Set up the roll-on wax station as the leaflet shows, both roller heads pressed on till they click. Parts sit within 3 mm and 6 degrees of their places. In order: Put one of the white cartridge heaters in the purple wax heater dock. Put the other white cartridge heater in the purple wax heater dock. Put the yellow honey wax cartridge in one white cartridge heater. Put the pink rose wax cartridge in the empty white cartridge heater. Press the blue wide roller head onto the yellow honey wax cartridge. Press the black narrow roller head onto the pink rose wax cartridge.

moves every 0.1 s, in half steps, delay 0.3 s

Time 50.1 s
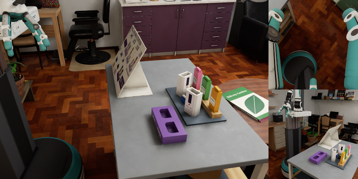C531 R411564420518590460403522506158t500410647i585472647m553573647r447573647l415472647e349447509

hold
B502498500
B509492500
B518485500
B526477500
R508504494 B534470500
B540465501
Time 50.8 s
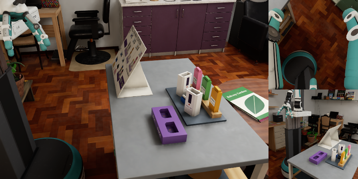C531 R414563418518590460403522506158t500410647i585472647m553573647r447573647l415472647e353447506

B544462501
B547459500
B549457500
B549458501
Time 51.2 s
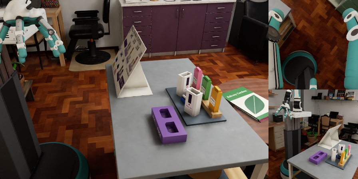C531 R432564403518590460403522506158t500410647i585472647m553573647r447573647l415472647e369447491

B547460501
B543462500
B538466500
B532472500
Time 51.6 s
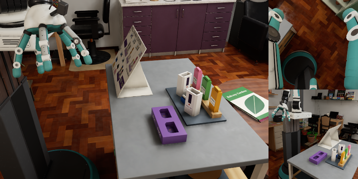C531 R454564384518590460403522505158t500410647i585472647m553573647r447573647l415472647e391447473

B525479500
B516486500
B508493501
hold
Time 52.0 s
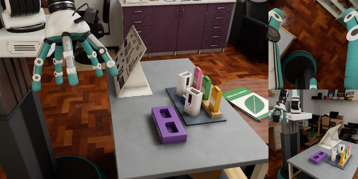C531 R468564371518590460402522506158t500410647i585472647m553573647r447573647l415472647e405447460

hold
hold
hold
hold
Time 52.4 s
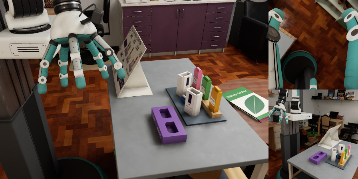C531 R470564370518590460403522505158t500410647i585472647m553573647r447573647l415472647e407447459

hold
hold
R518498519500490503500t500501500i499500500l501500500
R538500541502478506500t500504500i496501500m498497500r502497500l504501500
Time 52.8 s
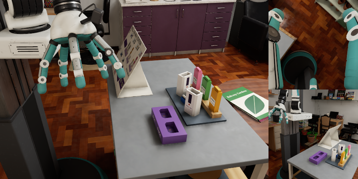C531 R470564370518590460403522505158t500410647i585472647m553573647r447573647l415472647e407447459

R554506557504468507500t500507500i493502500m496494500r504494500l507502500
R563514565505464509500t500510500i491503500m494492500r506492500l509503500
R568520571503462510500t500510500i490503500m494491500r506491500l510503500
R569522572502460509500t500509500i490504500m494491500r506491500l510504500
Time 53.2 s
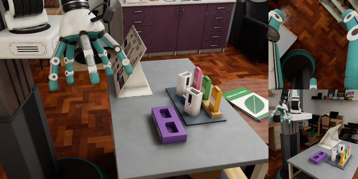C531 R479565379520591465402517488153t500416647i580474647m550568647r450568647l420474647e408447459

R569522572502458506500t500506500i490504500m494491500r506491500l510504500
R570520570504458505500t500505500i490504500m493491500r507491500l510504500
R570522570504460505500t500505500i490503500m493491500r507491500l510503500
R568522571503460503500t500506500i490503500m493491500r507491500l510503500
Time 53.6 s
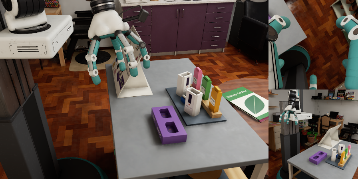C531 R493569393523593472408511463131t500426647i569478647m543559647r457559647l431478647e413448457

R568524571501458502500t500507500i489503500m493491500r507491500l511503500
R567526569500458503500t500508500i489503500m493491500r507491500l511503500
R567530569500460503500t500509500i489503500m493491500r507491500l511503500
R567534569500462503500t500509500i495502500m497496500r503496500l505502500
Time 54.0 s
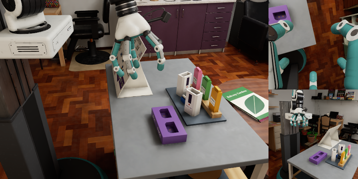C531 R510575411527594481426508433106t500434647i556482647m534547647r466547647l444482647e422449456

R566536568498462504500t500509500i495502500m497496500r503496500l505502500
R564538566497462503500t500509500
R563542565497462503500t500501499i498501499m499498499r501498499l502501499
R562544563497462503500t500510498i483505496m490486496r510486496l517505496
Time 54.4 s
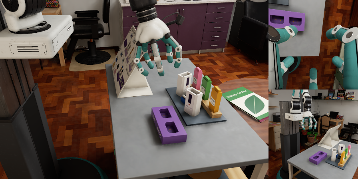C531 R526583426528595488448504415088t500445647i548484647m529541647r471541647l452484647e434453455

R560544564495464504500t500502500i499500500m500499500r500499500l501500500
R560544564495464504500t500502500i498501500m499499500r501499500l502501500
R560546564496462501500t500500501i507498502m504506502r496506502l493498502
R562546563496462501500
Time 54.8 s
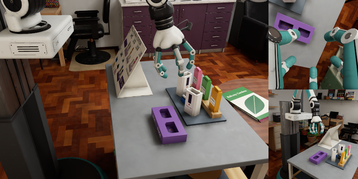C531 R540593441527596492474500403073t500451646i540487646m525534646r475534646l460487646e449461457

R562544563496464501500i503499500l497499500
R560544564496464501500m501501500r499501500
R559544563496464501500
R554540557498466501500
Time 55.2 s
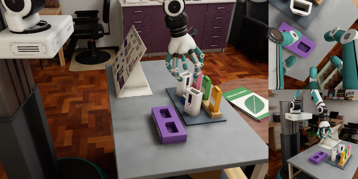C531 R554603455527596496502495400079t500452647i545485647m528538647r472538647l455485647e462471461

R544532544498474501500
R530522530499482498500
R513510516499490498500
hold
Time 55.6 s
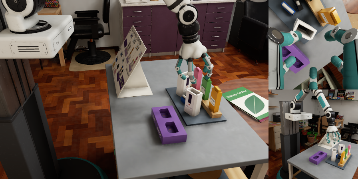C531 R565611466526597499523493403080t500452647i545485646m528539647r472539647l455485646e472482466

hold
hold
hold
R499498498
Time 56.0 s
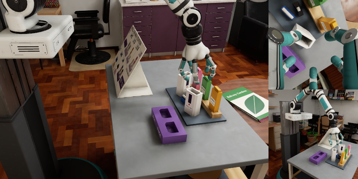C531 R566613468526596500527492404080t500452647i545485646m528539647r472539647l455485646e474484467

R499496498
R497496497
hold
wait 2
R493526504
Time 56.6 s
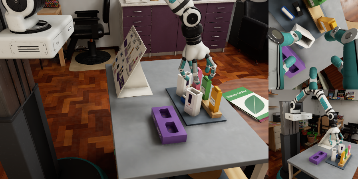C531 R566612468526596500527493404080t500452647i545485646m528539647r472539647l455485646e474484467

R488554507
R488566507
R491566505
R493562504
R494556499t500502500i499500500m499498500r501498500l501500500
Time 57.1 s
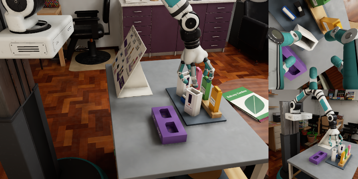C531 R565620469526596500527493404080t500452647i545485646m528539647r472539647l455485646e477489467

R496548498t500505500i496501500m497496500r503496500l504501500
R497540497t500505500
R499522498t500506500i496501500m497496500r503496500l504501500
Rt500506500i496502500m497496500r503496500l504501500
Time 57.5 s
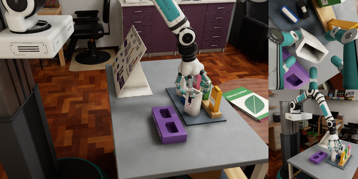C531 R564634470526596500527493404078t500453647i545485646m528538647r472538647l455485646e481497468

R499498498t500506500i496502500m497496500r503496500l504502500
Rt500500499i496501501m500499500r503496500l504502501
Rt500499499i496501500r503496499l504502500
Ri495501500r503496500l505501500
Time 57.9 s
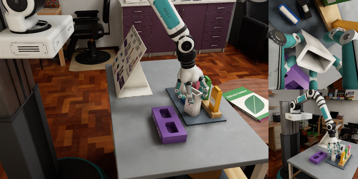C531 R564638470526596500527493404068t500459647i540487646m525535647r476533647l460487646e483499468

Ri495502500r503496500l505501500
Ri495502500r503496500l505501500
Ri495502500r503496500l505502500
R499496498i495502500r503496500l505502500
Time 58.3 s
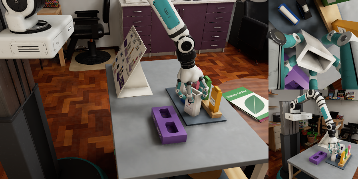C531 R564638470526596500527493404065t500457646i536488647m525535647r479529647l464489647e483499468

Ri495501500r500500499l502501500
R499494498i495501500r499501500l500500499
Ri495501500
Ri499500499m498498499r501499500l502500499
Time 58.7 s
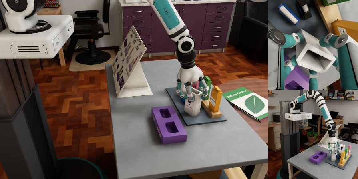C531 R564638470526596500527493404062t500457647i530490647m525534647r482525647l469490647e483499468

Rt500509498i489504495m492488496r508490496l513504496
Rt500517494i479507488m485479490r514481489l524507489
Rt500523491i472509483m481474486r518476484l529509484
Ri472509483r517478485l527507485
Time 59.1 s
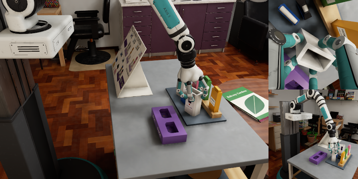C531 R564638470526596500527493404062t500457646i527491647m525534647r481526647l469490646e482499468

R497492497m483475487r517482487l526504486
R495470494502502499500r518483487l525502487
R488448489500504497500m484474487r519484487l525501487
R472444469501510494500
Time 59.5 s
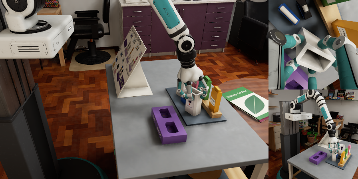C531 R564638470526596500527493404056t500459646i526492646m522532646r481520645l473495645e482499468

R455454444504518492500
R442468429504522492500r520485487l526500487
R438480421502526493500
R437486420502528499500m484474487r521486487l526498487
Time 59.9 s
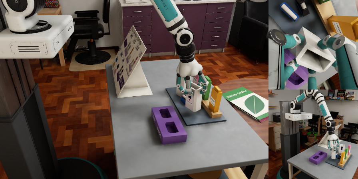C531 R559627463530595499519493402056t500459646i526492646m523532646r482520645l473495645e476488464

R438490421502526506500
R441494424500526513500
R443498430499526514500r521487488l526497487
R457508447499520511500
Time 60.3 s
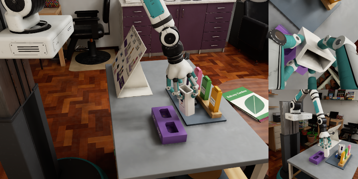C531 R546624446531595495500494400055t500459646i526491646m523532646r482520645l474495645e470480457

R472518466499512508500r521488488l526496487
R487512484
Rt500522491r522488488l526495487
R497496500498500501500
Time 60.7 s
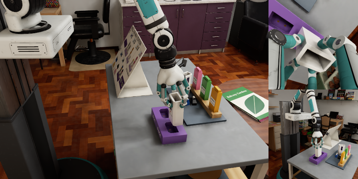C531 R536626435522597491486494401055t500459646i526491646m523532646r482520645l474494645e469479451

Ri473509484r522489488l526494487
hold
hold
R500502500500500503500r522490488l526493487
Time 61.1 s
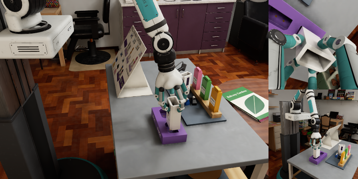C531 R536627434520597490485493401055t500459646i526491646m523532646r482520645l474494645e469480451

R498508501499502506500
R497510500499502506500r522491489l526492487
R497508500501502504500
R499508498r523491489l526491487
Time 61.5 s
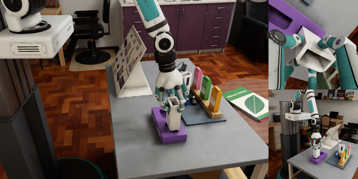C531 R536628434518598489484492402055t500459646i526491646m523532646r483520645l474494645e470481452

R499508498
R499508498
R497508500m483474487r523492489l526490488
R497510500
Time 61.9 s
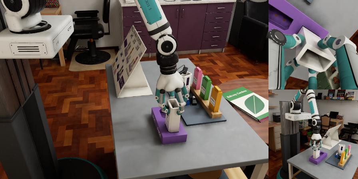C531 R536631434516598490484492402055t500459646i526491646m524532646r483521645l474494645e472483451

R497510500
R499508498
R499508498
R497508500r523493489l525490487
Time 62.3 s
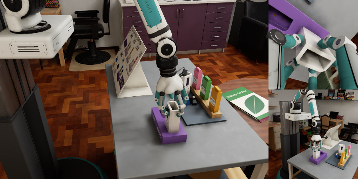C531 R536633434516598490484492402056t500459646i526491646m524532646r483521645l474493645e473485451

R497510500t500515495i481507491m488482493r514494494l518495493
R497508500t500504499i495502498m497496499r504499499l504498499
Rt500499500i501500500m500500501r500501500l499500500
R497500500m501500500r500501500
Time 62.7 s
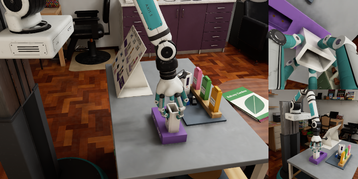C531 R535636434516598490484492402056t500459646i527491646m524532646r483521645l474493645e474487451

Rt500499500m500500499r500501500l499499500
Ri500500499r500501500
Rt500497500i503499500m502502500r498504500l497498500
Rt500492500i511497500m505506500r494511500l489494500
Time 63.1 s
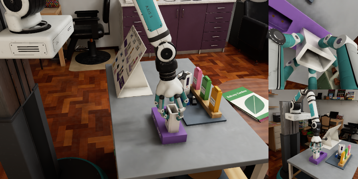C531 R535636434516598490484492402060t500457646i529490646m525534646r482522646l472494646e474487451

Rt500490500i517495500m506509500r490516500l482492500
Rt500494501m504506501r492514501l485493501
R499496498i509497501m501502501r495508501
R499474498t500502500m499499500
R498446501500498500500t500503500m498498500
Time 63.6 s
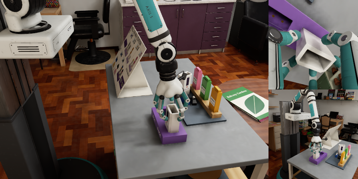C531 R535636434516598490484492402082t500448646i542486646m530541646r474535646l458487646e474487451

R504436520499484498500t500503500
R513442544497466497500t500503500
R519462564496450495500
R525482578495442494500
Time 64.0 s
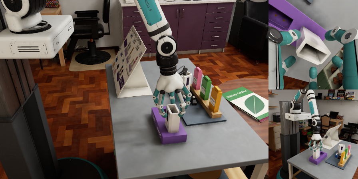C531 R536627436517598490489492401081t500450647i546485647m529540647r472538647l455485647e470481452

R527492584492438491500
R527492584492436491500
R526492582492436491500
R526494582491436489500
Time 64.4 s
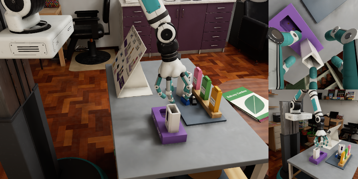C531 R543622454526596495535486407080t500452647i546485647m529539647r472538647l454485647e469477460

R527494584491436492500
R527494584489436493500
R527494584489436493500
R527496584492436494500
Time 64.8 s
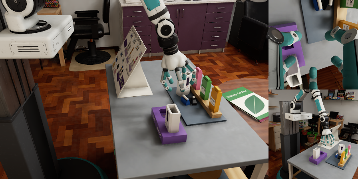C531 R549621473533594502573476436080t500452647i546485647m529539647r472538647l454485647e469478468

R529496583493436495500
R529494583492434494500
R527494581492436494500
R526494579494438492500
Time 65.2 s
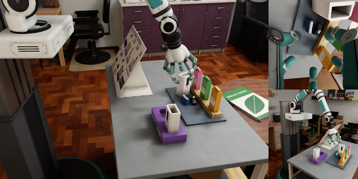C531 R555620490533594510591470473080t500452647i546485647m529539647r472538647l454485647e471481475

R522496565495448494500
R517496546498462494500
R507498525499480496500
R501496507
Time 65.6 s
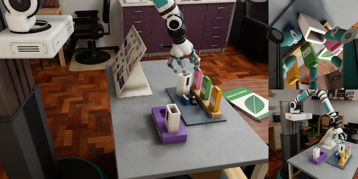C531 R562620508531593520592466520080t500452647i546485647m529539647r472538647l454485647e474486480

hold
hold
hold
R497498497500498500500
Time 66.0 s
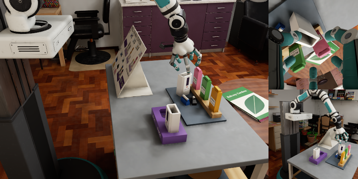C531 R562619511531593522590464525080t500452647i546485647m529539647r472538647l454485647e474487482

R497506497
R499526496500502500500
R499542496
R499546496
R497546497
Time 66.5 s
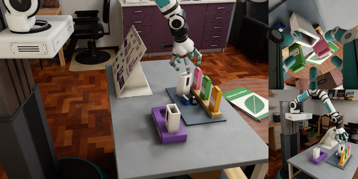C531 R562621510531593522590464525080t500452647i546485647m529539647r472538647l454485647e476489482

R497544497
R499542498t500503500i497501500m498498500r502498500l503501500
R496538498t500505500i494502500m497496500r503496500l505502500
R496528498t500505500m497496500
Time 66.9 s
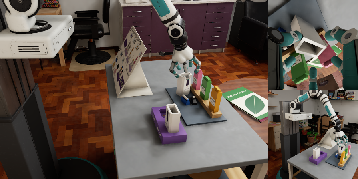C531 R563632510530593522590465525080t500452647i546485647m529539647r472538647l454485647e479496482

R499512498t500505500i494502500m497496500r503496500l505502500
Rt500499500i494502500m500499500r503496500l505501500
Rt500499500i494502500r503496500l505501500
Ri494502500r503496500l505501500
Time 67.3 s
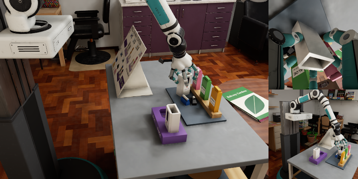C531 R562639510531593522590465525073t500456647i541487647m527537647r475535647l459487647e481501483

Ri494502500m500499500r503496500l504502500
Ri494502500r503496500l504502500
Ri494502500r503496500l504502500
Ri494502500r503496500l505501500
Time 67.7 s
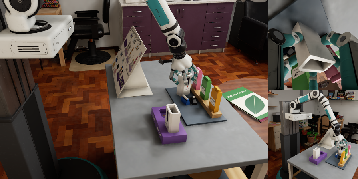C531 R563639510531593522590465525069t500455647i534489647m527537647r478530647l465488646e482501483

Ri494502500r503496500l505501500
Ri494502500r500500499l505501500
R497496497i494502500r499501500l499500500
Rt500508498i490503495m493491497r506491496l509503496
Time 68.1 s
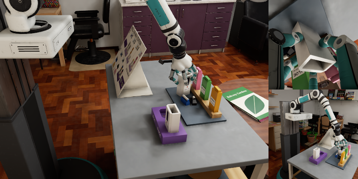C531 R563639510531593521590464525067t500455647i527491647m527537647r481526647l469490647e482501483

R499496498t500516495i480506488m486481492r514481490l520506490
Rt500523492i471509480m481473487r520474483l530509483
R499494498i471510481r519477484
Rt500522492m483476489r518479486l527507486
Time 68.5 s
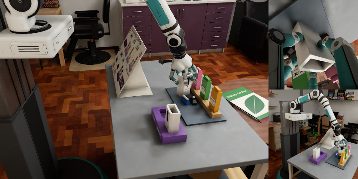C531 R562639510531593521590465525064t500457646i524492647m526536647r481525646l469491647e481501483

hold
Ri472510482m484476489l526506486
R496488495502502499500
R492462491501508502500
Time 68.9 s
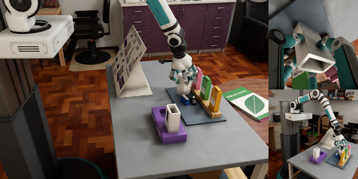C531 R563639510531593521590465525060t500458646i524492646m524534646r482522645l472492645e481500483

R486442480501520504500r519480486l527505486
R477442462502538509500
R468456448504554512500
R466470443506562513500
R466480443504562512500m485476489r519481486l527503486
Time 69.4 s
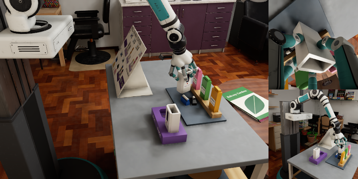C531 R560629506531594518594467509059t500458646i524491646m525534646r482522645l472492645e477492481

R466484443503562510500
R467484444502562509500
R469486446501562507500
R467486447501562507500
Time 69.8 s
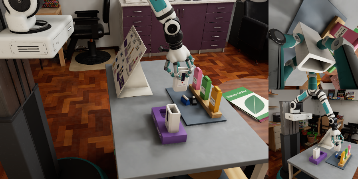C531 R553625493528596507591476465060t500458646i524491646m525534646r482522645l472492645e473484478

R466488445499562506500
R466488443497564505500
R466490443495566507500m485476489r520481486l527502486
R467490444494566505500
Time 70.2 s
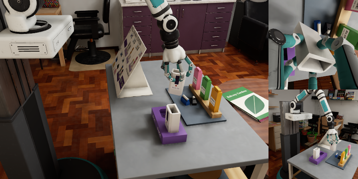C531 R547622483525597497570480432059t500458646i524491646m525534646r482522645l472492645e470480475

R467494444491564502500
R469496446489562499500
R470506447487562497500t500523491m484476489r519482486l527501486
R471520452489556496500
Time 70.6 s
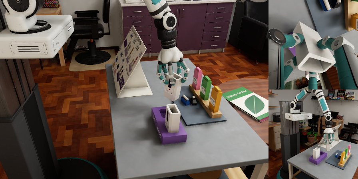C531 R538621469515597481526478406059t500457646i525491647m525534646r483522645l473492645e469478473

R478534466492538496500
R488536482496520498500
R494520492497508500500i472511482r519483487l527500486
R497504497
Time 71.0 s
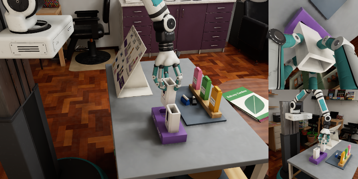C531 R533624459508595470490471405059t500458646i525491647m525534646r483522645l473492645e471481472

hold
hold
Rl526499487
R499502498502500499500
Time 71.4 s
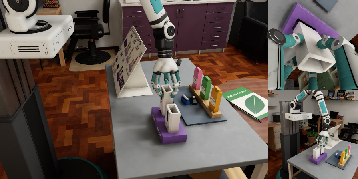C531 R532628458506594468484469406059t500458646i525491647m525534646r483522645l473491645e473483473

R499508498
R496510498
R497508500
R499508498
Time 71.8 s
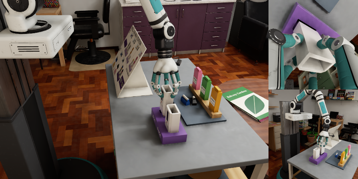C531 R532629458507595468484470406059t500458646i525491647m525534646r483522645l473491645e474484472

R499508498
R497508497r519484488l526498487
R497508500
R499510498
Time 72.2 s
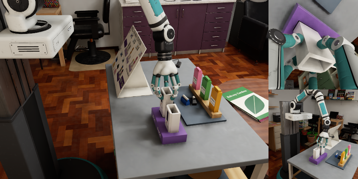C531 R532632458507595468484470406059t500458646i525491647m525534646r483522645l473491645e475486473

R499510498
R499508498
R499508498
R497508500t500524491l526497488
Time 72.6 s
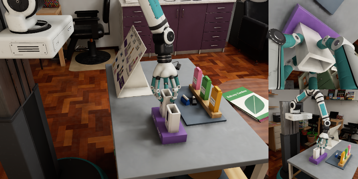C531 R532635458507595468484470406059t500458646i525491647m525534646r483522645l473491645e476487473

R497508497t500516495i481508490m489483494r512489493l517501493
R497506497t500504499i495502498m497496499r503497499l504500499
R499504498t500499500i501500500m501500500r500501500l500500499
Rl500499500
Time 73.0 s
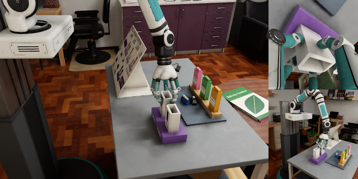C531 R532637458507595468484470406059t500457646i525491647m525534646r483522645l472491646e477489473

Rt500499500m500500499r500501500l500499500
Ri500500499m500500499l500499500
Rt500497500i503499500m502502500r499503500l497498500
Rt500492500i510497500m504506501r494510500l489495500
Rt500491500i515496500m505508501r490516500l482493500
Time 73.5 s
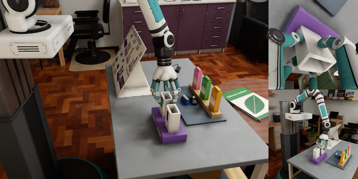C531 R532637458507595468484470406065t500455646i527490647m527536645r481525646l470491646e477490473

Rt500495500i514496499m503505500r492513500l486495500
R496496498t500499500i512497499m501502500r495507500
R497474497t500502500i507498500m499499500l498499500
R499448498502500499500t500503500m498498500
R508430501505500496500t500503500m498498500
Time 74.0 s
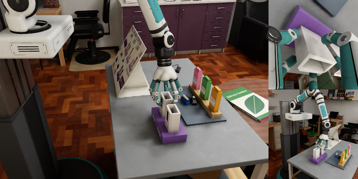C531 R532638458507595468484470406086t500447646i541487646m531543646r473538646l455485646e477490473

R521424501508498494500t500503500m498497500
R545432505514498489500
R567448510520496481500t500501500i499500500m500499500
R583466513525494477500t500504500i495501500m498497500r502497500l504502500
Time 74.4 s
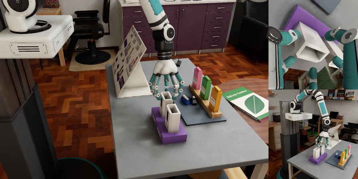C531 R535624459510595471484473405083t500450646i546485647m530541646r472539646l454485646e471480472

R589480515526494479500t500507500m496495500r504494500l507503500
R594488514525496483500i495502500m494492500r505493501l505502501
R594492514520496486500t500505500i495502500m497497500r502497500l504501500
R595492515516496495500t500505500i495502500m497497500r503497500l504501500
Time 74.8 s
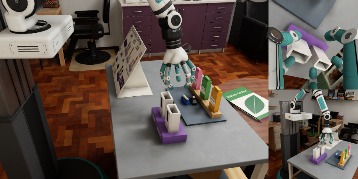C531 R552616462525596489485492401076t500454646i543486647m528538646r473537646l457486646e470479467

R595492518513496500500t500503499i496501499m498498499r502497499l504501499
R589496518509498505500t500509497i488504496m492489496r508489496l513504496
R582502516506498508500t500501500i499500500m499499500r501499500l501500500
R563510511505498506500t500504500i494502499m497495499r503496499l506502499
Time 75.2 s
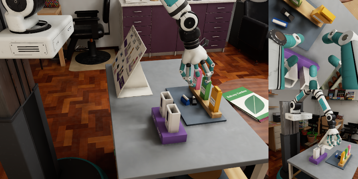C531 R571615466529596500487504401065t500460646i538488647m524533646r476532646l461487646e477489465

R539516507505500503500t500497502i505498502m503504502r497505502l495499502
R517510502503500500500i504499501
Rt500497501
hold
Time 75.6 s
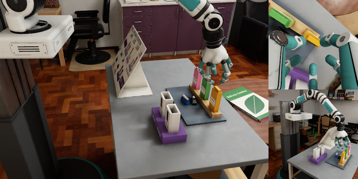C531 R588617469524597505488509401054t500464646i532489645m520528645r480528645l467489645e485505466

hold
R497520497
R497542497
R497550497
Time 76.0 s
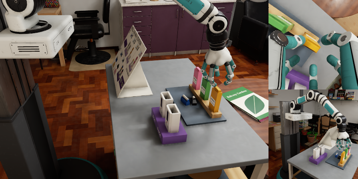C531 R589618469524597506488509401060t500462647i536488646m522531646r478531646l464489646e485506466

R499546498t500502500i499500500m500499500r500499500l501500500
R496540498t500505500i496501500m498497500r502497500l504501500
R497534500t500505500
R499518498t500505500i496501500m497497500r502497500l504501500
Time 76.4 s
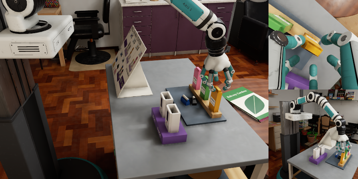C531 R589628469524597506488509401060t500462647i536488646m523531646r478531646l463489646e487512465

Rt500505500i496501500m498497500r502497500l504501500
Rt500503500i496501500m498497500r502497500l504501500
Rt500500499i496501500m501500500r502497500l504501500
Rt500499499i496502500r502497500l504501500
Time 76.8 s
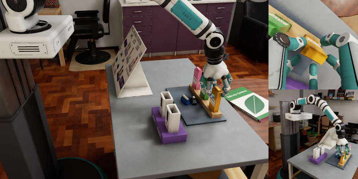C531 R589633469524597506488509401052t500468647i532489646m520528646r480528646l468490646e488516465

Ri496502500r502497500l504501500
Ri496502500r502497500l504501500
Ri496501500r502497500l504501500
Ri496501500r502497500l504502500
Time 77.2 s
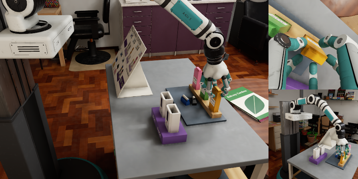C531 R589633469524597506488509401050t500467646i528491646m521529647r482525646l472491646e488516465

Ri496501500r502497500l504502500
Ri496501500r502497500l504502500
R496496498i496501500r502497500l504501500
R496494498i496501500r502497500l505501500
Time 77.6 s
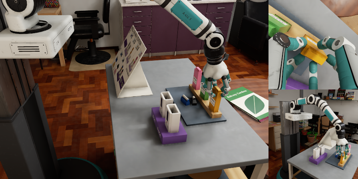C531 R589633469524597506488509401048t500467646i524492646m521528646r484522646l476492646e488516465

R499494498i496501500r502497500l505501500
Ri495502500r503497500l505501500
Ri500500499r503497500l500500499
Ri500500499r503496500l500500499
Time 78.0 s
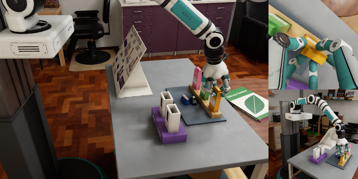C531 R589632469524597506488509401045t500467646i520494647m521529646r487518646l481494647e488515465

Rt500503499i493502497m497496499r502496498l507502497
R496494498t500511496i481506491m490487494r509488492l518506491
R497472497t500519492i472509483m484478488r514480484l527508484
R495448497t500520491i470510479m483476485r516479482l529508480
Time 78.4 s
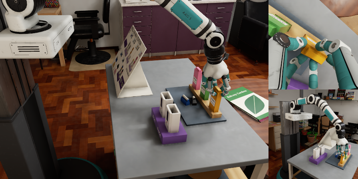C531 R589632469524597506488509401042t500467646i520493647m521528646r489515647l482494646e488515465

R478434495499500496500t500519491i470510479r517482484l528505481
R454436491498502491500r517485485l527504481
R435436486497502490500i470509479r518487486l527503482
R424438482494500489500m485475486l527502482
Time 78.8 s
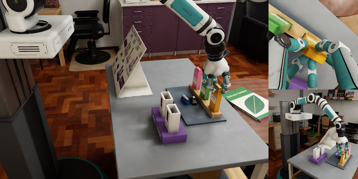C531 R588625469524597506488509401036t500470646i518495647m519527646r489510644l485498646e485507465

R418442482494500489500
R414446483496500493500r519488486l527501482
R411450480
R410454478498500504500
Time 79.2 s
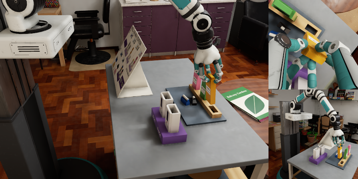C531 R572610466533594502488506401036t500470645i518495647m519527646r489510644l485498646e474484465

R408458479499500511500m485475485r520489486l528500481
R408464482501500517500
R410470481504500520500i470508479r520490487l528499482
R417480480505500522500
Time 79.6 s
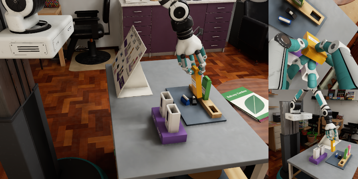C531 R552600462532595501488505401036t500470645i518495647m519527646r489510644l485498645e460469464

R436494485504498517500r521491488l528498482
R458508490503498513500
R479508494m484475485r521492488l527497482
R490502498
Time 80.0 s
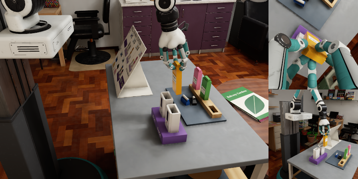C531 R534597458519598503488506401036t500470645i518494647m519527646r489510644l485498646e452462462

Ri469509478r521493488l527497482
hold
Rt500519490r522494488l527496482
R499502498500504503500
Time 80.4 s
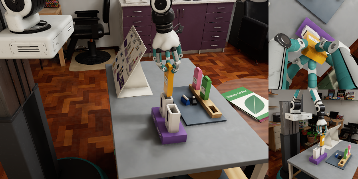C531 R532598458516599504488506401036t500470645i518494647m519527646r490510644l485497646e452462461

R497508500498506504500
R498510501m483475484r522495488l527495482
R498508501498502501500
R496508498
R496508498r522496489l527494483
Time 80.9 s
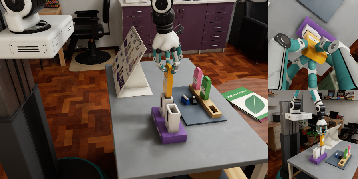C531 R532599458514599503485505401036t500470645i518494647m520527646r490511644l485497646e453463462

R496506498
hold
Ri469509477l527493482
hold
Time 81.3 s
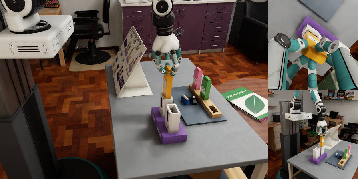C531 R531602458514599502485504401036t500470645i518494647m519527646r490511645l485497646e454464462

hold
R499514498l527492482
R499542498
R499564498
R499572498
R497568500i468509477r521497489l527491482
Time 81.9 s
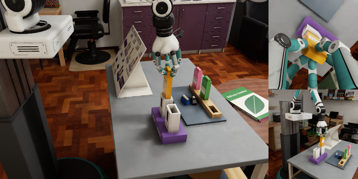C531 R531606458514599502485504401036t500470645i518494647m519527646r490511645l486497646e457466461

R496558498
R496544498
R499532498i470509478m484476485r519496490l527492483
R499520498t500509496i484505491m492488494r507496496l513499493
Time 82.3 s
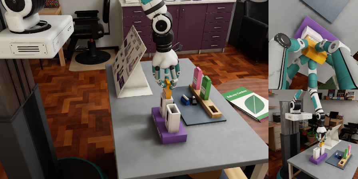C531 R532620458513599502485504401036t500470645i518494647m519527646r490511644l485497646e466475461

R497510500t500499500i499500500m500499500r500500501l501500500
R499502498i501500500m501500500r500501500l499500500
Rm501500500r500501500
Rt500500499i500500499m500500499r500501499l500499499
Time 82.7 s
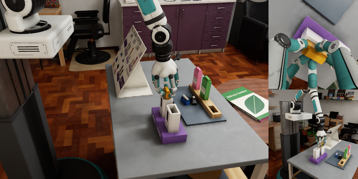C531 R532627458514599502485504401037t500470645i518494647m519527646r489511644l485497646e469478461

Rt500499500i501500500m501501500r500502500l499499500
Rt500495500i505498500m503504500r497506500l494497500
Rt500489501i513496499m506508500r492515501l486493500
Rt500489500i515495499r490517501l484493500
Rt500494501m503504501r492514502l485494501
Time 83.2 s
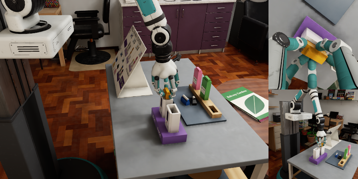C531 R532627458514599502485504401041t500467645i521493647m521529646r488512645l483497646e469478460

R497496500t500499500m500500501
R497476500t500502501
R498450501502500499500t500503500m498498500
R510432515501500494500m498498500l499499500
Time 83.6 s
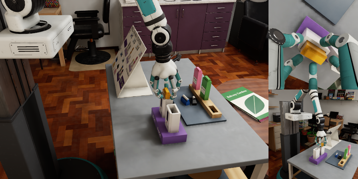C531 R532627458514599502485504401067t500457646i535489646m526536647r478529646l466489646e469478460

R522430531501500492500t500503500m498497500
R539448551503500487500
R553470568503500485500m499498500
R559490576502500483500
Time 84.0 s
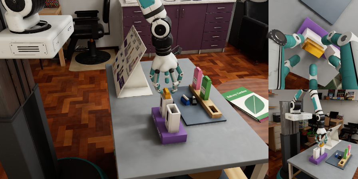C531 R534614462518598503485505401063t500460646i536488646m524533647r478530647l464488647e463471463

R559500579502500483500
R560506580503500485500
R562508579501500489500
R560508577
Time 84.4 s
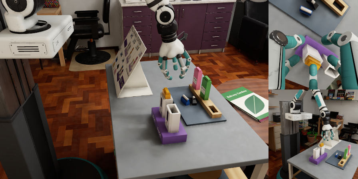C531 R546611475527596504486508401061t500461647i536488646m523532647r478530647l464488647e464473470

R560508577
R560510577501498502500
R560512577501498504500
R561512574501500507500
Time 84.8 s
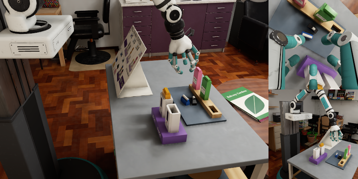C531 R562613495533594504486509401061t500461647i536488646m523532647r478530647l464488647e471481479

R558510571501500507500
R545508559501500507500
R531504542
R518500522501500502500
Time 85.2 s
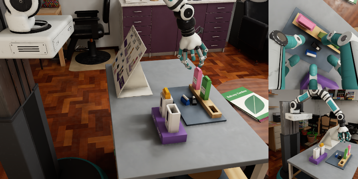C531 R574616510529596504486508401061t500461647i536488646m523532647r478530647l464488647e478496487

R505498506
hold
hold
R497520497500498500500
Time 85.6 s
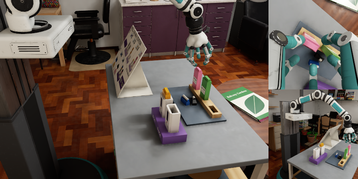C531 R580617518525597504486508401061t500461647i536488646m523532647r478530647l464488647e481503490

R497542497
R497550497
R497546497t500502500i499500501m499498500r501498500l502501500
R497542497t500505500i496501501m497496500r503496500l505502500
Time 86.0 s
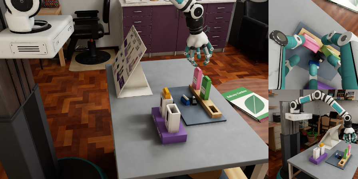C531 R580621518525597504487508401061t500461647i536488646m523532647r478530647l464488647e482506490

R497534497i496501500m497496500
R497520497t500505500i495502500m497496500r503496500l505502500
Rt500505500i494502500m497496500r503496500l505502500
Rt500501500m497496500r503496500l505501500
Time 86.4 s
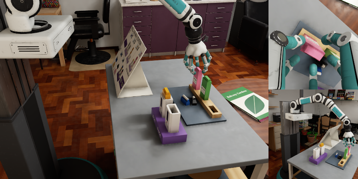C531 R580631518525597504487508401056t500464647i535489647m521529647r479528647l466489647e484513491

Rt500499500i495502500m500499500r503496500l505501500
Ri494502500r503496500l505501500
Ri494502500r503496500l505502500
Ri494502500r503496500l505502500
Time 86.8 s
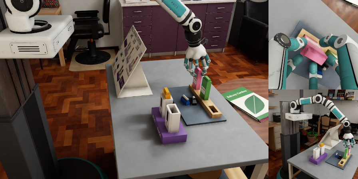C531 R580633518525597504487508401048t500466647i529491647m519527647r483523647l472491647e484513491

Ri494502500r503495500l505502500
Ri494502500r503495500l505502500
R497496500i494502500r503495500l506502500
Ri494502500r504495500l506502500
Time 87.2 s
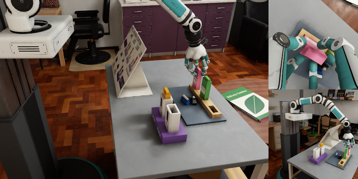C531 R580633518525597504487508401045t500466647i522493647m520527647r486519647l478493647e484513491

R497494497t500501500i497501499m499498499r501499499l502500499
Rt500509497i487504492m492489495r508490493l512504493
Rt500517493i476507484m485480489r514482485l522507485
Rt500522489i470510477m481474483r518476479l529509479
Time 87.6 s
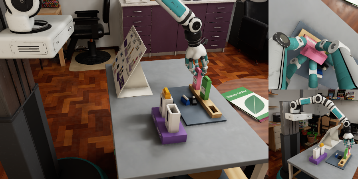C531 R580633518525597504487508401043t500466647i519494649m520527647r488516648l481494648e484513491

Ri470510479r518478481l527506481
Rm483475484r519482483l526503483
Rr519484484l526501483
R500490500
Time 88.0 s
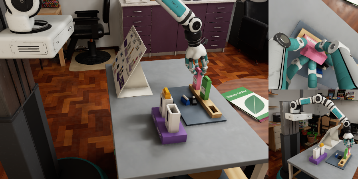C531 R580633518525597504487508401036t500468646i518495647m518525646r488510645l484498645e484513491

R499468498
R499444498r520485484l526500483
R497428497
R496422493500500497500m483474483r521486484l526499483
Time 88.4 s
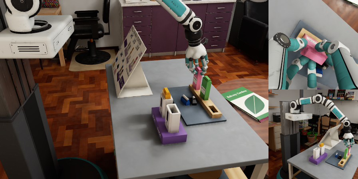C531 R580630518524597504487507401036t500468646i518494647m518525646r488510645l484498645e483512491

R491418486500500497500t500515494i477507486m488480489r517492491l519496490
R488416482t500516493i475507483m487478487r519491489l521496488
R482418471500500497500t500519492i473508481m485476485r520489487l523497486
R477424459499500496500t500521490i470509478m483474483r522487484l526498484
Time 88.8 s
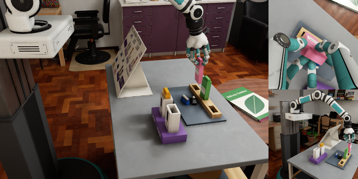C531 R579612516526596504487508401036t500468646i518495647m518526646r488510645l484497645e480500489

R470434442499500496500r522488485
R461448426499500496500l526497484
R455466416499502493500i471509479
R451480408498502491500r523489485l525496484
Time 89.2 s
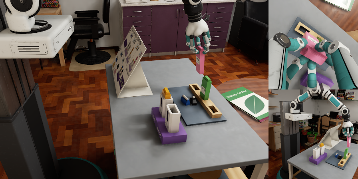C531 R574597506529595504487508401036t500468646i518495647m518525646r488510645l485497645e472485484

R449486405498500494500
R449488405499500496500
R451490405r523490485l525495484
R451492405500500503500
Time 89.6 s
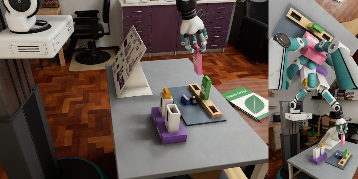C531 R563593487535594503487508401036t500468646i518494647m518525646r488510645l485497645e463472475

R451492405499500506500t500522489m483473482r524491486l525494485
R450494407499500508500
R451494405499500511500
R451494405499500514500r524492486l525493485
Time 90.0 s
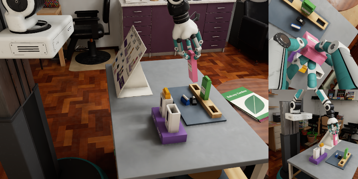C531 R554592469533594503487508401036t500468646i518494647m518525646r489510645l485497645e456465466

R453496407500500516500
R455502413501500514500
R460512422500500513500r525493486l524492486
R464522434499500511500
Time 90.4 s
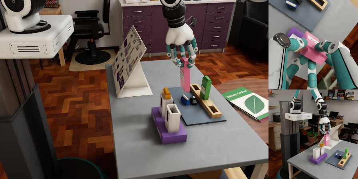C531 R542591446523597503487506401036t500468646i518494647m518525646r489510645l485497645e452463458

R476530455499500508500
R487534475499500506500
R494522489r525494486l524491486
hold
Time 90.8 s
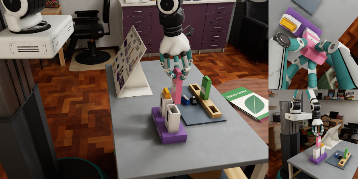C531 R536596435516599504486506401036t500468646i518494647m518525646r489511645l485497645e454465452

hold
R496496501
hold
R498502501m483473482r525494487l524490486
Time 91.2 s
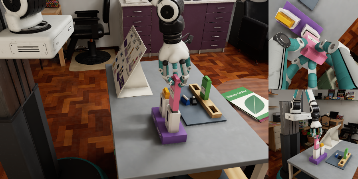C531 R535599433515599503486505401036t500468646i518494647m518525646r489511645l485497645e455466451

R500506503498500501500
R497508503
R496508501
R497510500r524495487l524489487
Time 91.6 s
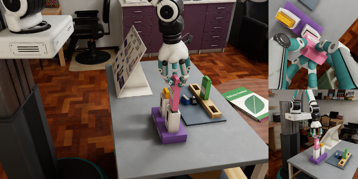C531 R535600434514599503486505401036t500468646i518494647m518525646r489511645l485496645e456467451

R499508498
hold
R497498500
hold
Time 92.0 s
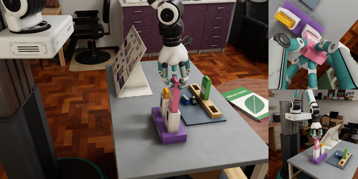C531 R535603434514599503486504401036t500468646i518494647m518525646r489511645l485496646e457468451

hold
R499526498
R499554498
R497572500
R497572500
R497564500
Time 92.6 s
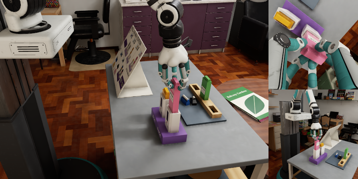C531 R535607434514599502486504401036t500468646i518494647m518525646r489511645l485496646e460471450

R497550500
R496538498
R497528500t500517492i477507485m487478487r516493491l518496490
R497516500t500506498i492503496m495492497r505498498l506498498
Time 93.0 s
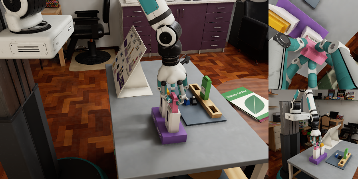C531 R535623434514599503486504401036t500468646i518494647m518525646r489511645l485496646e468479448

R497508500t500499500i500500501m500500501r500501500l499500500
Ri501500500m500501500r500501500
Rm501500500r500501500l499499500
Rt500500499i500500499m500500499r500501500
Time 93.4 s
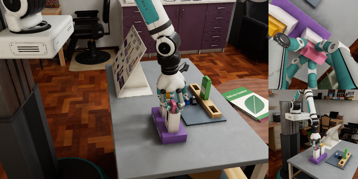C531 R535628434514599503486505401038t500467646i519494647m519526646r488511646l484497646e470482447

Rt500498500i502499499m502502499r499503500l497498500
Rt500493500i508497499m504505499r495510500l490495500
Rt500488500i515495498m507509500r490518500l481492500
Rt500492501i515495500m504506501r487523500l476490500
Rt500497500m502503500r488522499l477491499
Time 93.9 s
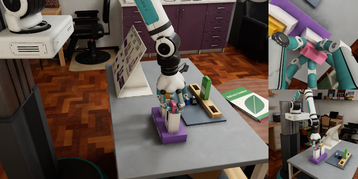C531 R535628434514599502486504401044t500464646i522493647m521528646r487514645l481495645e470482447

R500482500t500502501m499499501r495509501l491497501
R500452500t500503500r500499501l501501501
R504432515499500496500t500503500m498498500
R512426540497498490500t500503500r502495501l505502501
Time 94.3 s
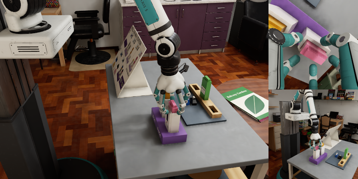C531 R535628434514599503486505401070t500456647i536488647m525534646r475535645l459486645e469481447

R525444565496494483500t500503500m499498500
R532474587495490478500
R538498598495490481500
R541510601494490487500
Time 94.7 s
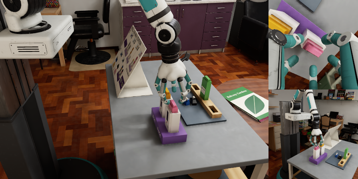C531 R538614440520598501488504401064t500460647i537488647m523532647r476532647l462488647e463472454

R541516601496490495500
R542518600497490505500
R541524595496490514500
R539534589498490520500
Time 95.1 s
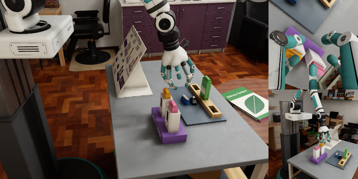C531 R547614461531595499496500400061t500461647i537488647m523531647r477531647l463488647e466474465

R532548574501492520500
R523562556500494516500
R513570535500494510500
R508572522502496506500
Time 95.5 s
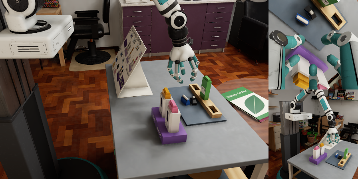C531 R557622483518598498504498400061t500461647i537488647m523531647r477531647l463488647e475487475

R503566510
R500556503500500500500
R499536498500500500500
R499514498
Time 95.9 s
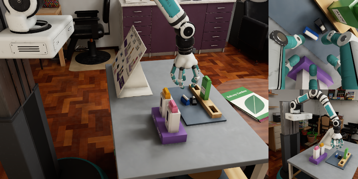C531 R559638489512599499506498400061t500461647i537488647m523531647r477531647l463488647e483501479

hold
hold
hold
hold
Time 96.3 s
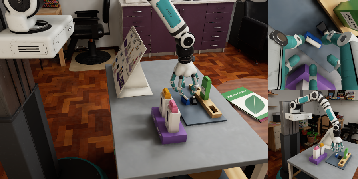C531 R560643490512599499506498400061t500461647i537488647m523531647r477531647l463488647e484505479

R495522497
R491546495
R492552494
R497540497t500502500i498501500m498498500r502498500l502501500
R500524500t500505500i495502500m496496500r504496500l506502500
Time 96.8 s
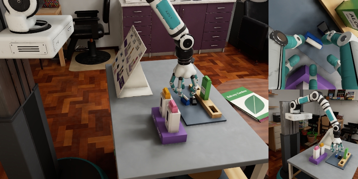C531 R559648489512599499506498400061t500461647i537488647m523531647r477531647l463488647e485509479

R504506502t500505500m496496500r504496500
R503498500t500505500i495502500m497495500r504495500l506502500
Rt500505500i495502500m497495500r503495500l506502500
R499498498t500501500i495502500m500499500r503495500l506502500
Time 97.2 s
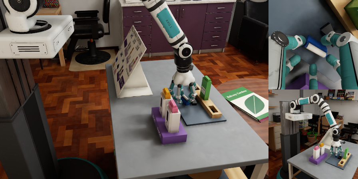C531 R559655489512599499506498400052t500466647i533489647m519528647r480528647l468490647e487514479

Ri495501500m500499499r503495500l506502500
Ri495501500r504495500l506502500
Ri495501500r504495500l506502500
Ri495502500r504495500l506502500
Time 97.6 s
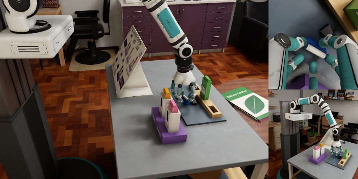C531 R559654489512599499506498400048t500466647i528491647m519527647r483523647l474492647e487514479

Ri495502500r504495500l506502500
Ri495502500r504495500l506502500
Ri494502500r504495500l506502500
Ri494502499r504495499l507502499
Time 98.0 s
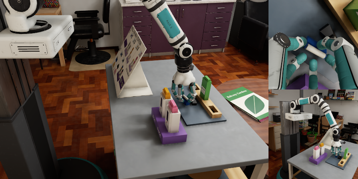C531 R559655489512599499506498400043t500466647i523493647m519527647r487517647l480494647e487514479

Ri499500499r504494499l507502499
Rr504495499l506502499
Rr503495500l506502500
Rm500499500r503495500l506502500
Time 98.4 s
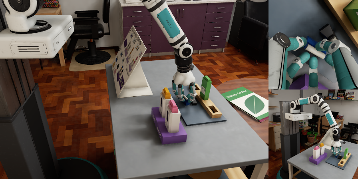C531 R559655489512599499506498400038t500466647i519494647m519527647r492512647l487496647e487514479

R499496498r503494501l507503502
Rt500502499m500498499r504493501
R499496498t500513495i484505492m490485493r509485488l517507487
R499496498t500521490i473509482m483476485r516476474l528511472
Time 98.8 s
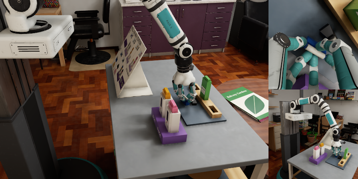C531 R559654489512599499506498400036t500466647i520493647m519528647r495509648l492496649e487514479

Rt500522489i472509481m482475484r515475472l528512470
Rt500521490m484475485r514477476l526512474
R497496497m486475486r514477478l526511477
hold
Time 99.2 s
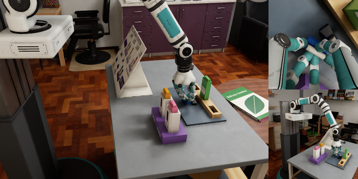C531 R560654489512599499506498400030t500469646i518494646m517526646r498506646l495496647e487514479

Rl525511477
R497494500
R497474500
R497450497
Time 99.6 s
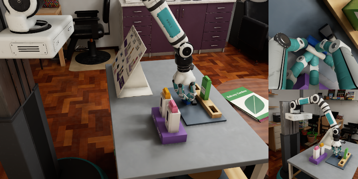C531 R560654489512599499506498400030t500469646i518494646m517526646r498506646l495496646e487514479

R495432494502500499500
R490424490500500497500
R486420486501502494500
R481420480502504493500
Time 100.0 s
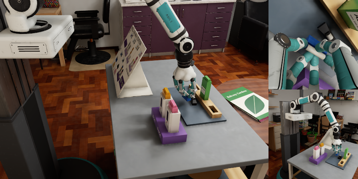C531 R559645489513599499506499400030t500469646i518494646m517526646r498506646l495496646e484506479

R471422467503506487500
R461426455503506485500m487474486
R450434445504508486500
R444444437504510489500
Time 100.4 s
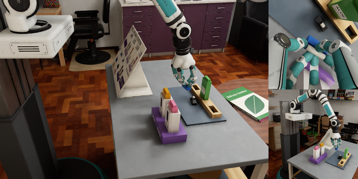C531 R554626484521598500503500400030t500469646i518494646m517526646r498506646l495496646e477489476

R441452434501512502500
R440458433500512518500
R443466433498512533500t500523489i470509479m485471483r515475475l528512474
R448476436496512539500t500526487i467510475m483469479r517472471l531513469
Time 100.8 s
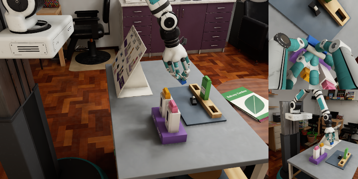C531 R542614470524597500495502400030t500469646i518494646m517526646r498506646l495496646e465474469

R460494450495508535500t500528485i464511471m481466476r519470467l534514465
R472508469495506525500
R485508484497504513500t500526486i467510474m483468479r517472470l531513469
R495502494t500520491i473508482m488474486r513478479l525511478
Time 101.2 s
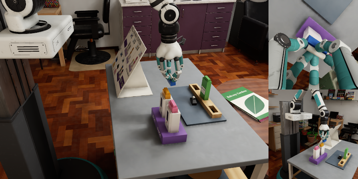C531 R532611459502600498488498401030t500469646i518494646m517526645r498506645l495496646e463472463

hold
hold
R499502498
R499506498
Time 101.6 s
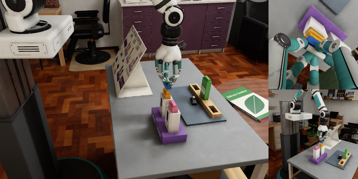C531 R530612457496600497487496401030t500469646i518494646m517526646r498506645l495496646e465473463

R497508500
R497510500
R497510500500502500500
R499510498
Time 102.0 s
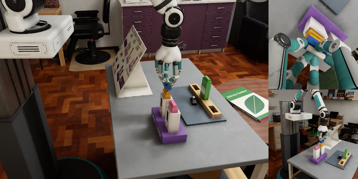C531 R530613457496600497487496401030t500469646i518494646m517526646r498506645l495496646e466474463

R499510498
R499510498
R499508498
Rt500522489i472509480m487473484r514476477l527512475
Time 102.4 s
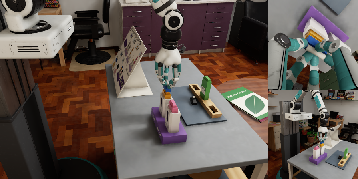C531 R530616458496600496486496401030t500469646i518494646m517526646r498506645l495496646e467475463

Rt500525487i468510476m484470481r516474473l530513471
Rt500527485i466511473m482467478r518471469l532514467
R496504498t500528484i464511471m481466476r519470467l534514465
Rt500531482i461512466m479463472r520468462l536515460
R497508497t500532481i459513464m478462470r521467459l538515457
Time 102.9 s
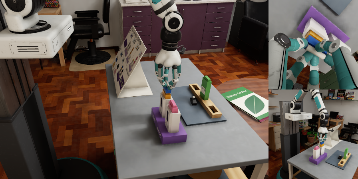C531 R530617458496600497486496401029t500469646i518494646m517526646r499506645l496496646e467476463

R499512498i459513463m478461469r521466458l538516456
R497518500t500533480l538516455
R496522498
R496524498m475463469
R496526498
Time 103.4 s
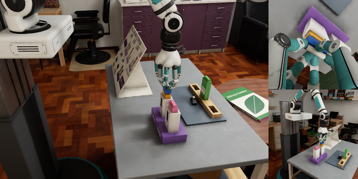C531 R531617458497600497486496401029t500469646i518494646m517526645r499506645l496497646e468476463

R497520497
R496520498
hold
hold
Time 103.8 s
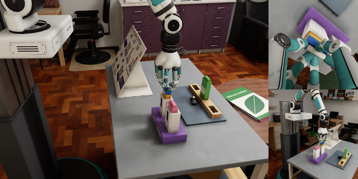C531 R531618458497600496486496401029t500469646i519494646m517526645r499506645l496497646e469477463

R496516498t500526486i466511474m480470479r518472470l532513469
R496510498t500509497i487504494m492489495r507489492l512505492
R496506498t500499500i500500501m500500501r500501500l499500500
R496502498i501500500m501500500
R496500498t500499500r500500499
R496494498i501499499m500500499r500500499l500500499
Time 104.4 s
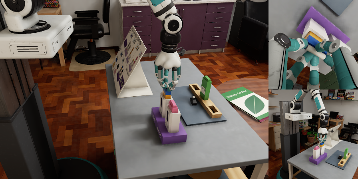C531 R531618458496600496486496401031t500468646i519494646m517527646r498507646l495496646e468477463

R496468498t500498499i503499499m501501499r498501499l498500499
R499440498499498498500t500493500i509497500m504505500r494506500l492499500
R504422505501486494500t500488500i515495501m508508500r489511501l485497500
R510424512502472493500t500500501i503499501m502499501r489511501l484497501
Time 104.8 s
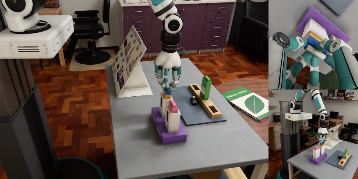C531 R530616458496600496486496401035t500466646i521494646m518528646r497509646l493495646e467475463

R524450519501458489500t500508501i498500501m497493501r492508501
R530482524500444484500t500511501i496501501m494491501
R533506528499438483500t500510500i496501500m494491500
R533518528498438481500t500505500m497496500
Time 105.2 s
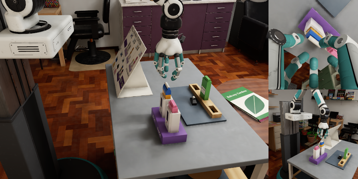C531 R533602460501600497501497400051t500460646i530491646m523532646r488518646l480493646e459468464

R530524527495440481500t500502499i497501499m499498499r500499500l501500499
R530524527493440482500t500506498i491503497m495493497r504494497l507502497
R531526529490438482500t500502500i500500499m499498500r500501500l499500500
R533528528489438483500i502499501
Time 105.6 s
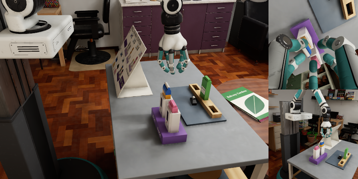C531 R541604466515599499544492411039t500471647i525492647m517523647r485521646l476492647e461469466

R533534528486438486500t500499501
R533540528486440486500i502499501
R534544529484440487500
R534548529481440490500r499500500
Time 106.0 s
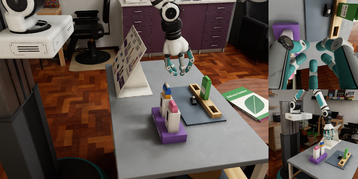C531 R549611473528596501581477446036t500474647i524492647m515521647r486521646l476492646e465474469

R534552529481438492500
R534554526481438492500
R534556526481440492500
R534556529479440494500
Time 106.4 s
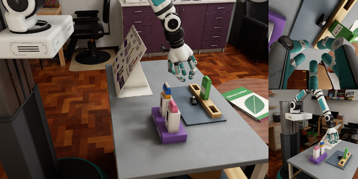C531 R558622480534594503594466492036t500474647i524492647m515521647r485521646l475492646e473483472

R534554529479440494500
R531552526481444492500
R524542519484456493500
R517528515488468494500
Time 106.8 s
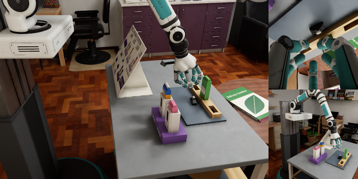C531 R566635487537593505585464539036t500474647i524492647m515521647r485521646l475492646e481496476

R508512506495484497500
R500502500
hold
R497496497500500500500
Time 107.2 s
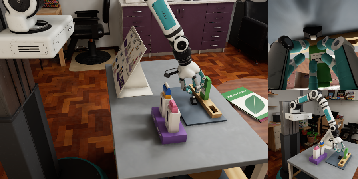C531 R570642490539592505571467562036t500474647i524492647m515521647r485521646l475492646e484504477

hold
R499498498
R499502498
R499516498
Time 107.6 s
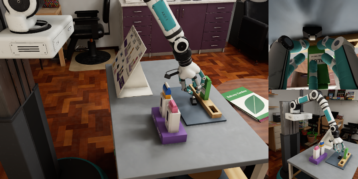C531 R570642490539592505571466562036t500474647i524492647m515521647r485521646l475492646e484504477

R500532497
R499540498
R499540498t500502500i498501500m499499500r501499500l501500500
R499534498t500505500i495502500m497496500r503497500l505501500
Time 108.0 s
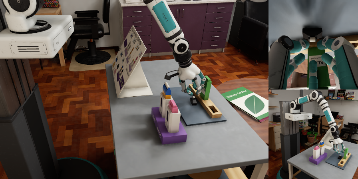C531 R571646490539592505571466562036t500474647i524492647m515521647r485521646l475492646e485507478

R497526497t500505500
R499514498t500505500i495502500m497496500r503496500l505502500
Rt500505500i495502500m497496500r502496500l505502500
Rt500505500i495502500m497496500r502496500l505502500
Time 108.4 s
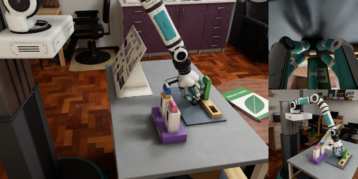C531 R571654490539592505571467562029t500478647i521493647m513518647r487519646l479493647e487514478

Rt500505500i495502500m497496500r503496500l505502500
Rt500505500i494502500m496495500r503496500l505502500
Rt500500499i499500499m499499499r503496500l501500499
Rt500502499i497501498m498497498r501499499l503501498
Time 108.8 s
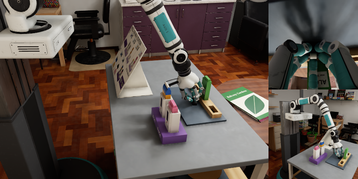C531 R571655490539592505571466562019t500483647i516495647m511515648r489515647l483495647e487514478

Rt500507496i490503494m493491494r506493495l511503494
R497498497t500508497i489504495m492490494r506492495l512504494
Rt500506497i491503496m494492495r505494496l510503495
R499498498i494503497m494492495
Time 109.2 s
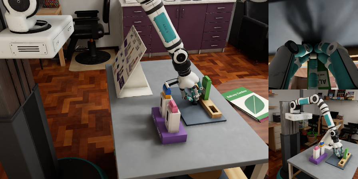C531 R571655490539592505571467562017t500484647i514495647m510514647r490513647l483495647e487514478

hold
R500496500
hold
R499498498m492492494l509505495
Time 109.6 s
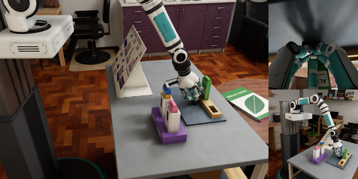C531 R571654490538592505571467562015t500487646i511496646m510513647r491513646l484495647e487514478

Rt500504498i494503496m491491493r505494496l510505494
Rt500505498i493503496m490490493r505493495l511506494
Rt500506497i492503495m490489492r506492494l512506493
R499494498i491503494m489488491r507491494l513507492
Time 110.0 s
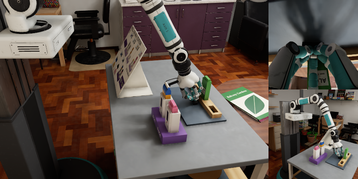C531 R571654490539592505571467562013t500488645i511496645m511513647r491512646l485495647e487514478

R497470497t500507496i490503493m488487490r507490493l514507491
R495442494t500507496i489504493m487486490r508490493l516508491
R488422482500498500500t500508495i488504493m487486489r509489492l517508490
R480418470497498500500t500509495i487504492m486485488r509488491l518509489
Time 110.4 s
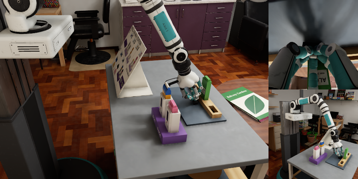C531 R571650490539592505571466562012t500489645i510496645m510513647r491512645l485495647e486512478

R473420457496496501500t500509494i486504491m485484486r510487490l519509487
R466422445493496501500t500510494i485504490m484483486l520510486
R460426432493496501500t500511493i484505489m484482484r511486489l521511485
R455432426493494504500i483505489m483481484r512485489l522511485
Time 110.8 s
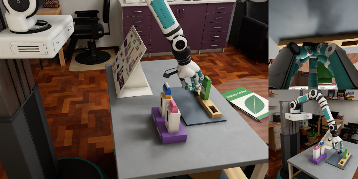C531 R567635484539592504570468564011t500489644i510497645m510513647r491511645l485495647e481496474

R451438421494494505500t500512493i482505488m482480483r512484488l523512484
R450440420494494505500t500512492i481505487m482480482r513483487l524512483
R449446415495492509500t500513492m481479481r513483486l524513482
R448450414499492514500t500514491i480506486m480478480r514482485l525513481
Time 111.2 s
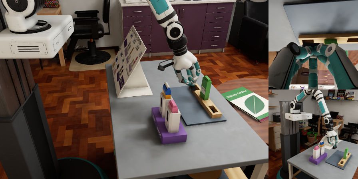C531 R557620469537593501568472568011t500490644i509497644m510512647r492511645l486495647e472481467

R448456411501492517500t500514490i479506485m479477479r514481484l526514480
R448464411502490519500t500515489i478506484m479477477r515480483l527514478
R449480415505490519500t500516489i478506483m478476476r516479482
R454496424505492519500t500516489i476507481m477476475r516479481l528514477
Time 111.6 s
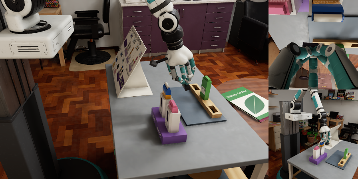C531 R546609450529596502566479573010t500490644i509497644m510512647r492511645l486495647e463471458

R469518446503494513500t500516488i475508480m476475474r516478480l529514476
R482532471501496507500t500515489i477507481m477476475r515479481l528514477
R491524489t500514490i478507483m477477477r514480483l527513479
R497506497500500500500i479506483l526513479
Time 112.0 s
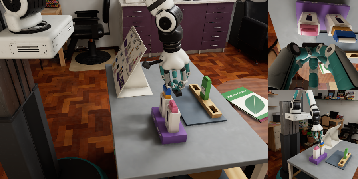C531 R536610434516598507563485576010t500491643i508498644m511512647r492512645l486496646e460471449

R497498500m477478477
hold
Ri479506484
hold
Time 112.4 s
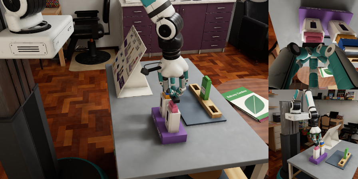C531 R535612433515599507563485576010t500491643i508498644m511512647r492512645l486496646e462473448

R497502500501502502500r514480484
R497506500500504503500
R499508498500504503500
R500508500500504503500r514480483l527513479
R500510500501504504500
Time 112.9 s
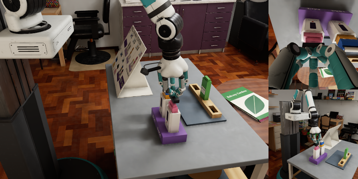C531 R535613433514599507564486576010t500491643i508498644m511512647r492512645l486496646e463473448

R497510500500502503500
R497510500
R498508501
R500508500
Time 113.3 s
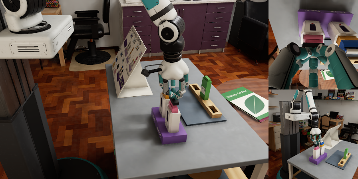C531 R535615433512599507566487574010t500491643i508498644m511512647r492512645l486496646e464475447

Rt500516489i475507480m475475473r517477480l530514475
R497504500t500519486i472508476m473472469r519475476l533514471
Rt500521484i470509473m472470465r520472473l536515467
hold
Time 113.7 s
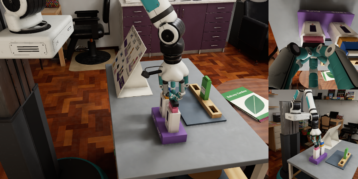C531 R536616434512599506566487574010t500491643i508498643m510512647r492512645l486496646e465476447

R497506500t500524480i467510467m470467458r522469466l539516460
R497510500t500525479i466510466m470466456r523468465l540516459
R497514500i466510465l540516458
R497518500
R496522501501500502500m469466456
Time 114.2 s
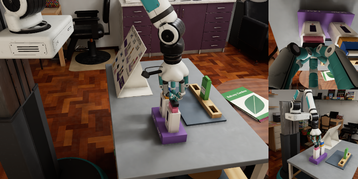C531 R536617434512599506566487574010t500492643i508498643m510512647r492512645l486496646e465476447

R494526499m473465458r523467462l541513459
R494528499
Rl540512460
R496522501500500503500
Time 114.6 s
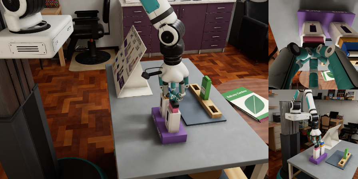C531 R536618433512599507566487574010t500492643i508499643m511512647r493512645l487496646e466477447

hold
hold
R497516500t500516488i477507481m481476478r515477480l528509479
R497512500t500503498i495501497m496495497r503496497l505502497
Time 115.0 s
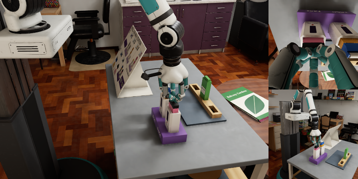C531 R536618434513599506567487573010t500492643i508498643m511512647r493512645l487496646e466477447

R497506500t500499500i501500500m500501500r500501500l499500500
R496502501m500501500
R497500500t500499500r500500499
R497494500i500500499m500500499r500500499l500500499
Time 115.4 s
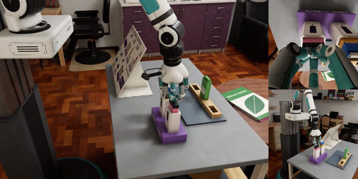C531 R536618433512599506567487573013t500490643i509498643m512513647r492513645l485496646e466477447

R496474501t500497500i503499500m501502499r498502500l497499500
R496450501t500491501i510496501m503506498r494506500l492497499
R494432499t500486502i514494502m504509499r492509501l488496500
R493424501499500498500t500483503i516494503m505510501r491511502l488496501
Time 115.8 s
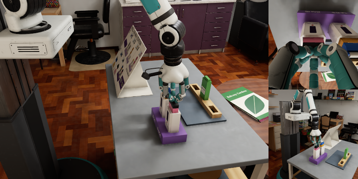C531 R536614434511599507566487574017t500488644i512497643m513515647r491515645l483495646e465476447

R487420503495500494500t500484502i515495502m506510501r491511501l488496501
R477420506493500488500t500487501i513495502m506509501r492510501l489496501
R456430510488502482500r495506500
R442446514484502477500t500495500i506498500
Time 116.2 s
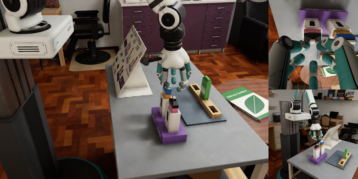C531 R534598434515599504566487574048t500468646i529491646m519525647r481526646l470490646e456467450

R446464513486502480500t500498500
R459478510490502488500
R480490504495500494500
hold
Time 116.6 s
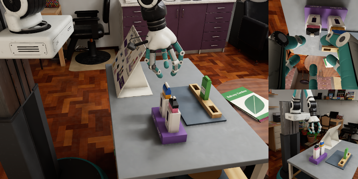C531 R524588436528596495565485574060t500462647i536488647m522530647r478531646l464488647e438455457

hold
hold
hold
hold
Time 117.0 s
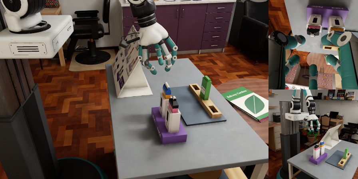C531 R522587437531595492565485575060t500462647i536488646m522530647r478531646l464488647e435453458

hold
hold
hold
hold
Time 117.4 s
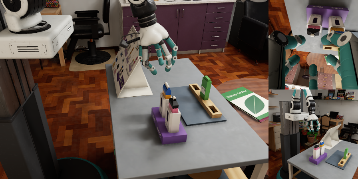C531 R522587437531595492565485575060t500462647i536488646m522530647r478531646l464488647e435453458

hold
hold
hold
hold
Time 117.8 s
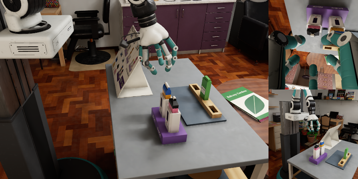C531 R522587437531595492565485575060t500462647i536488646m522530647r478531646l464488647e435453458

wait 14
R497498500
done
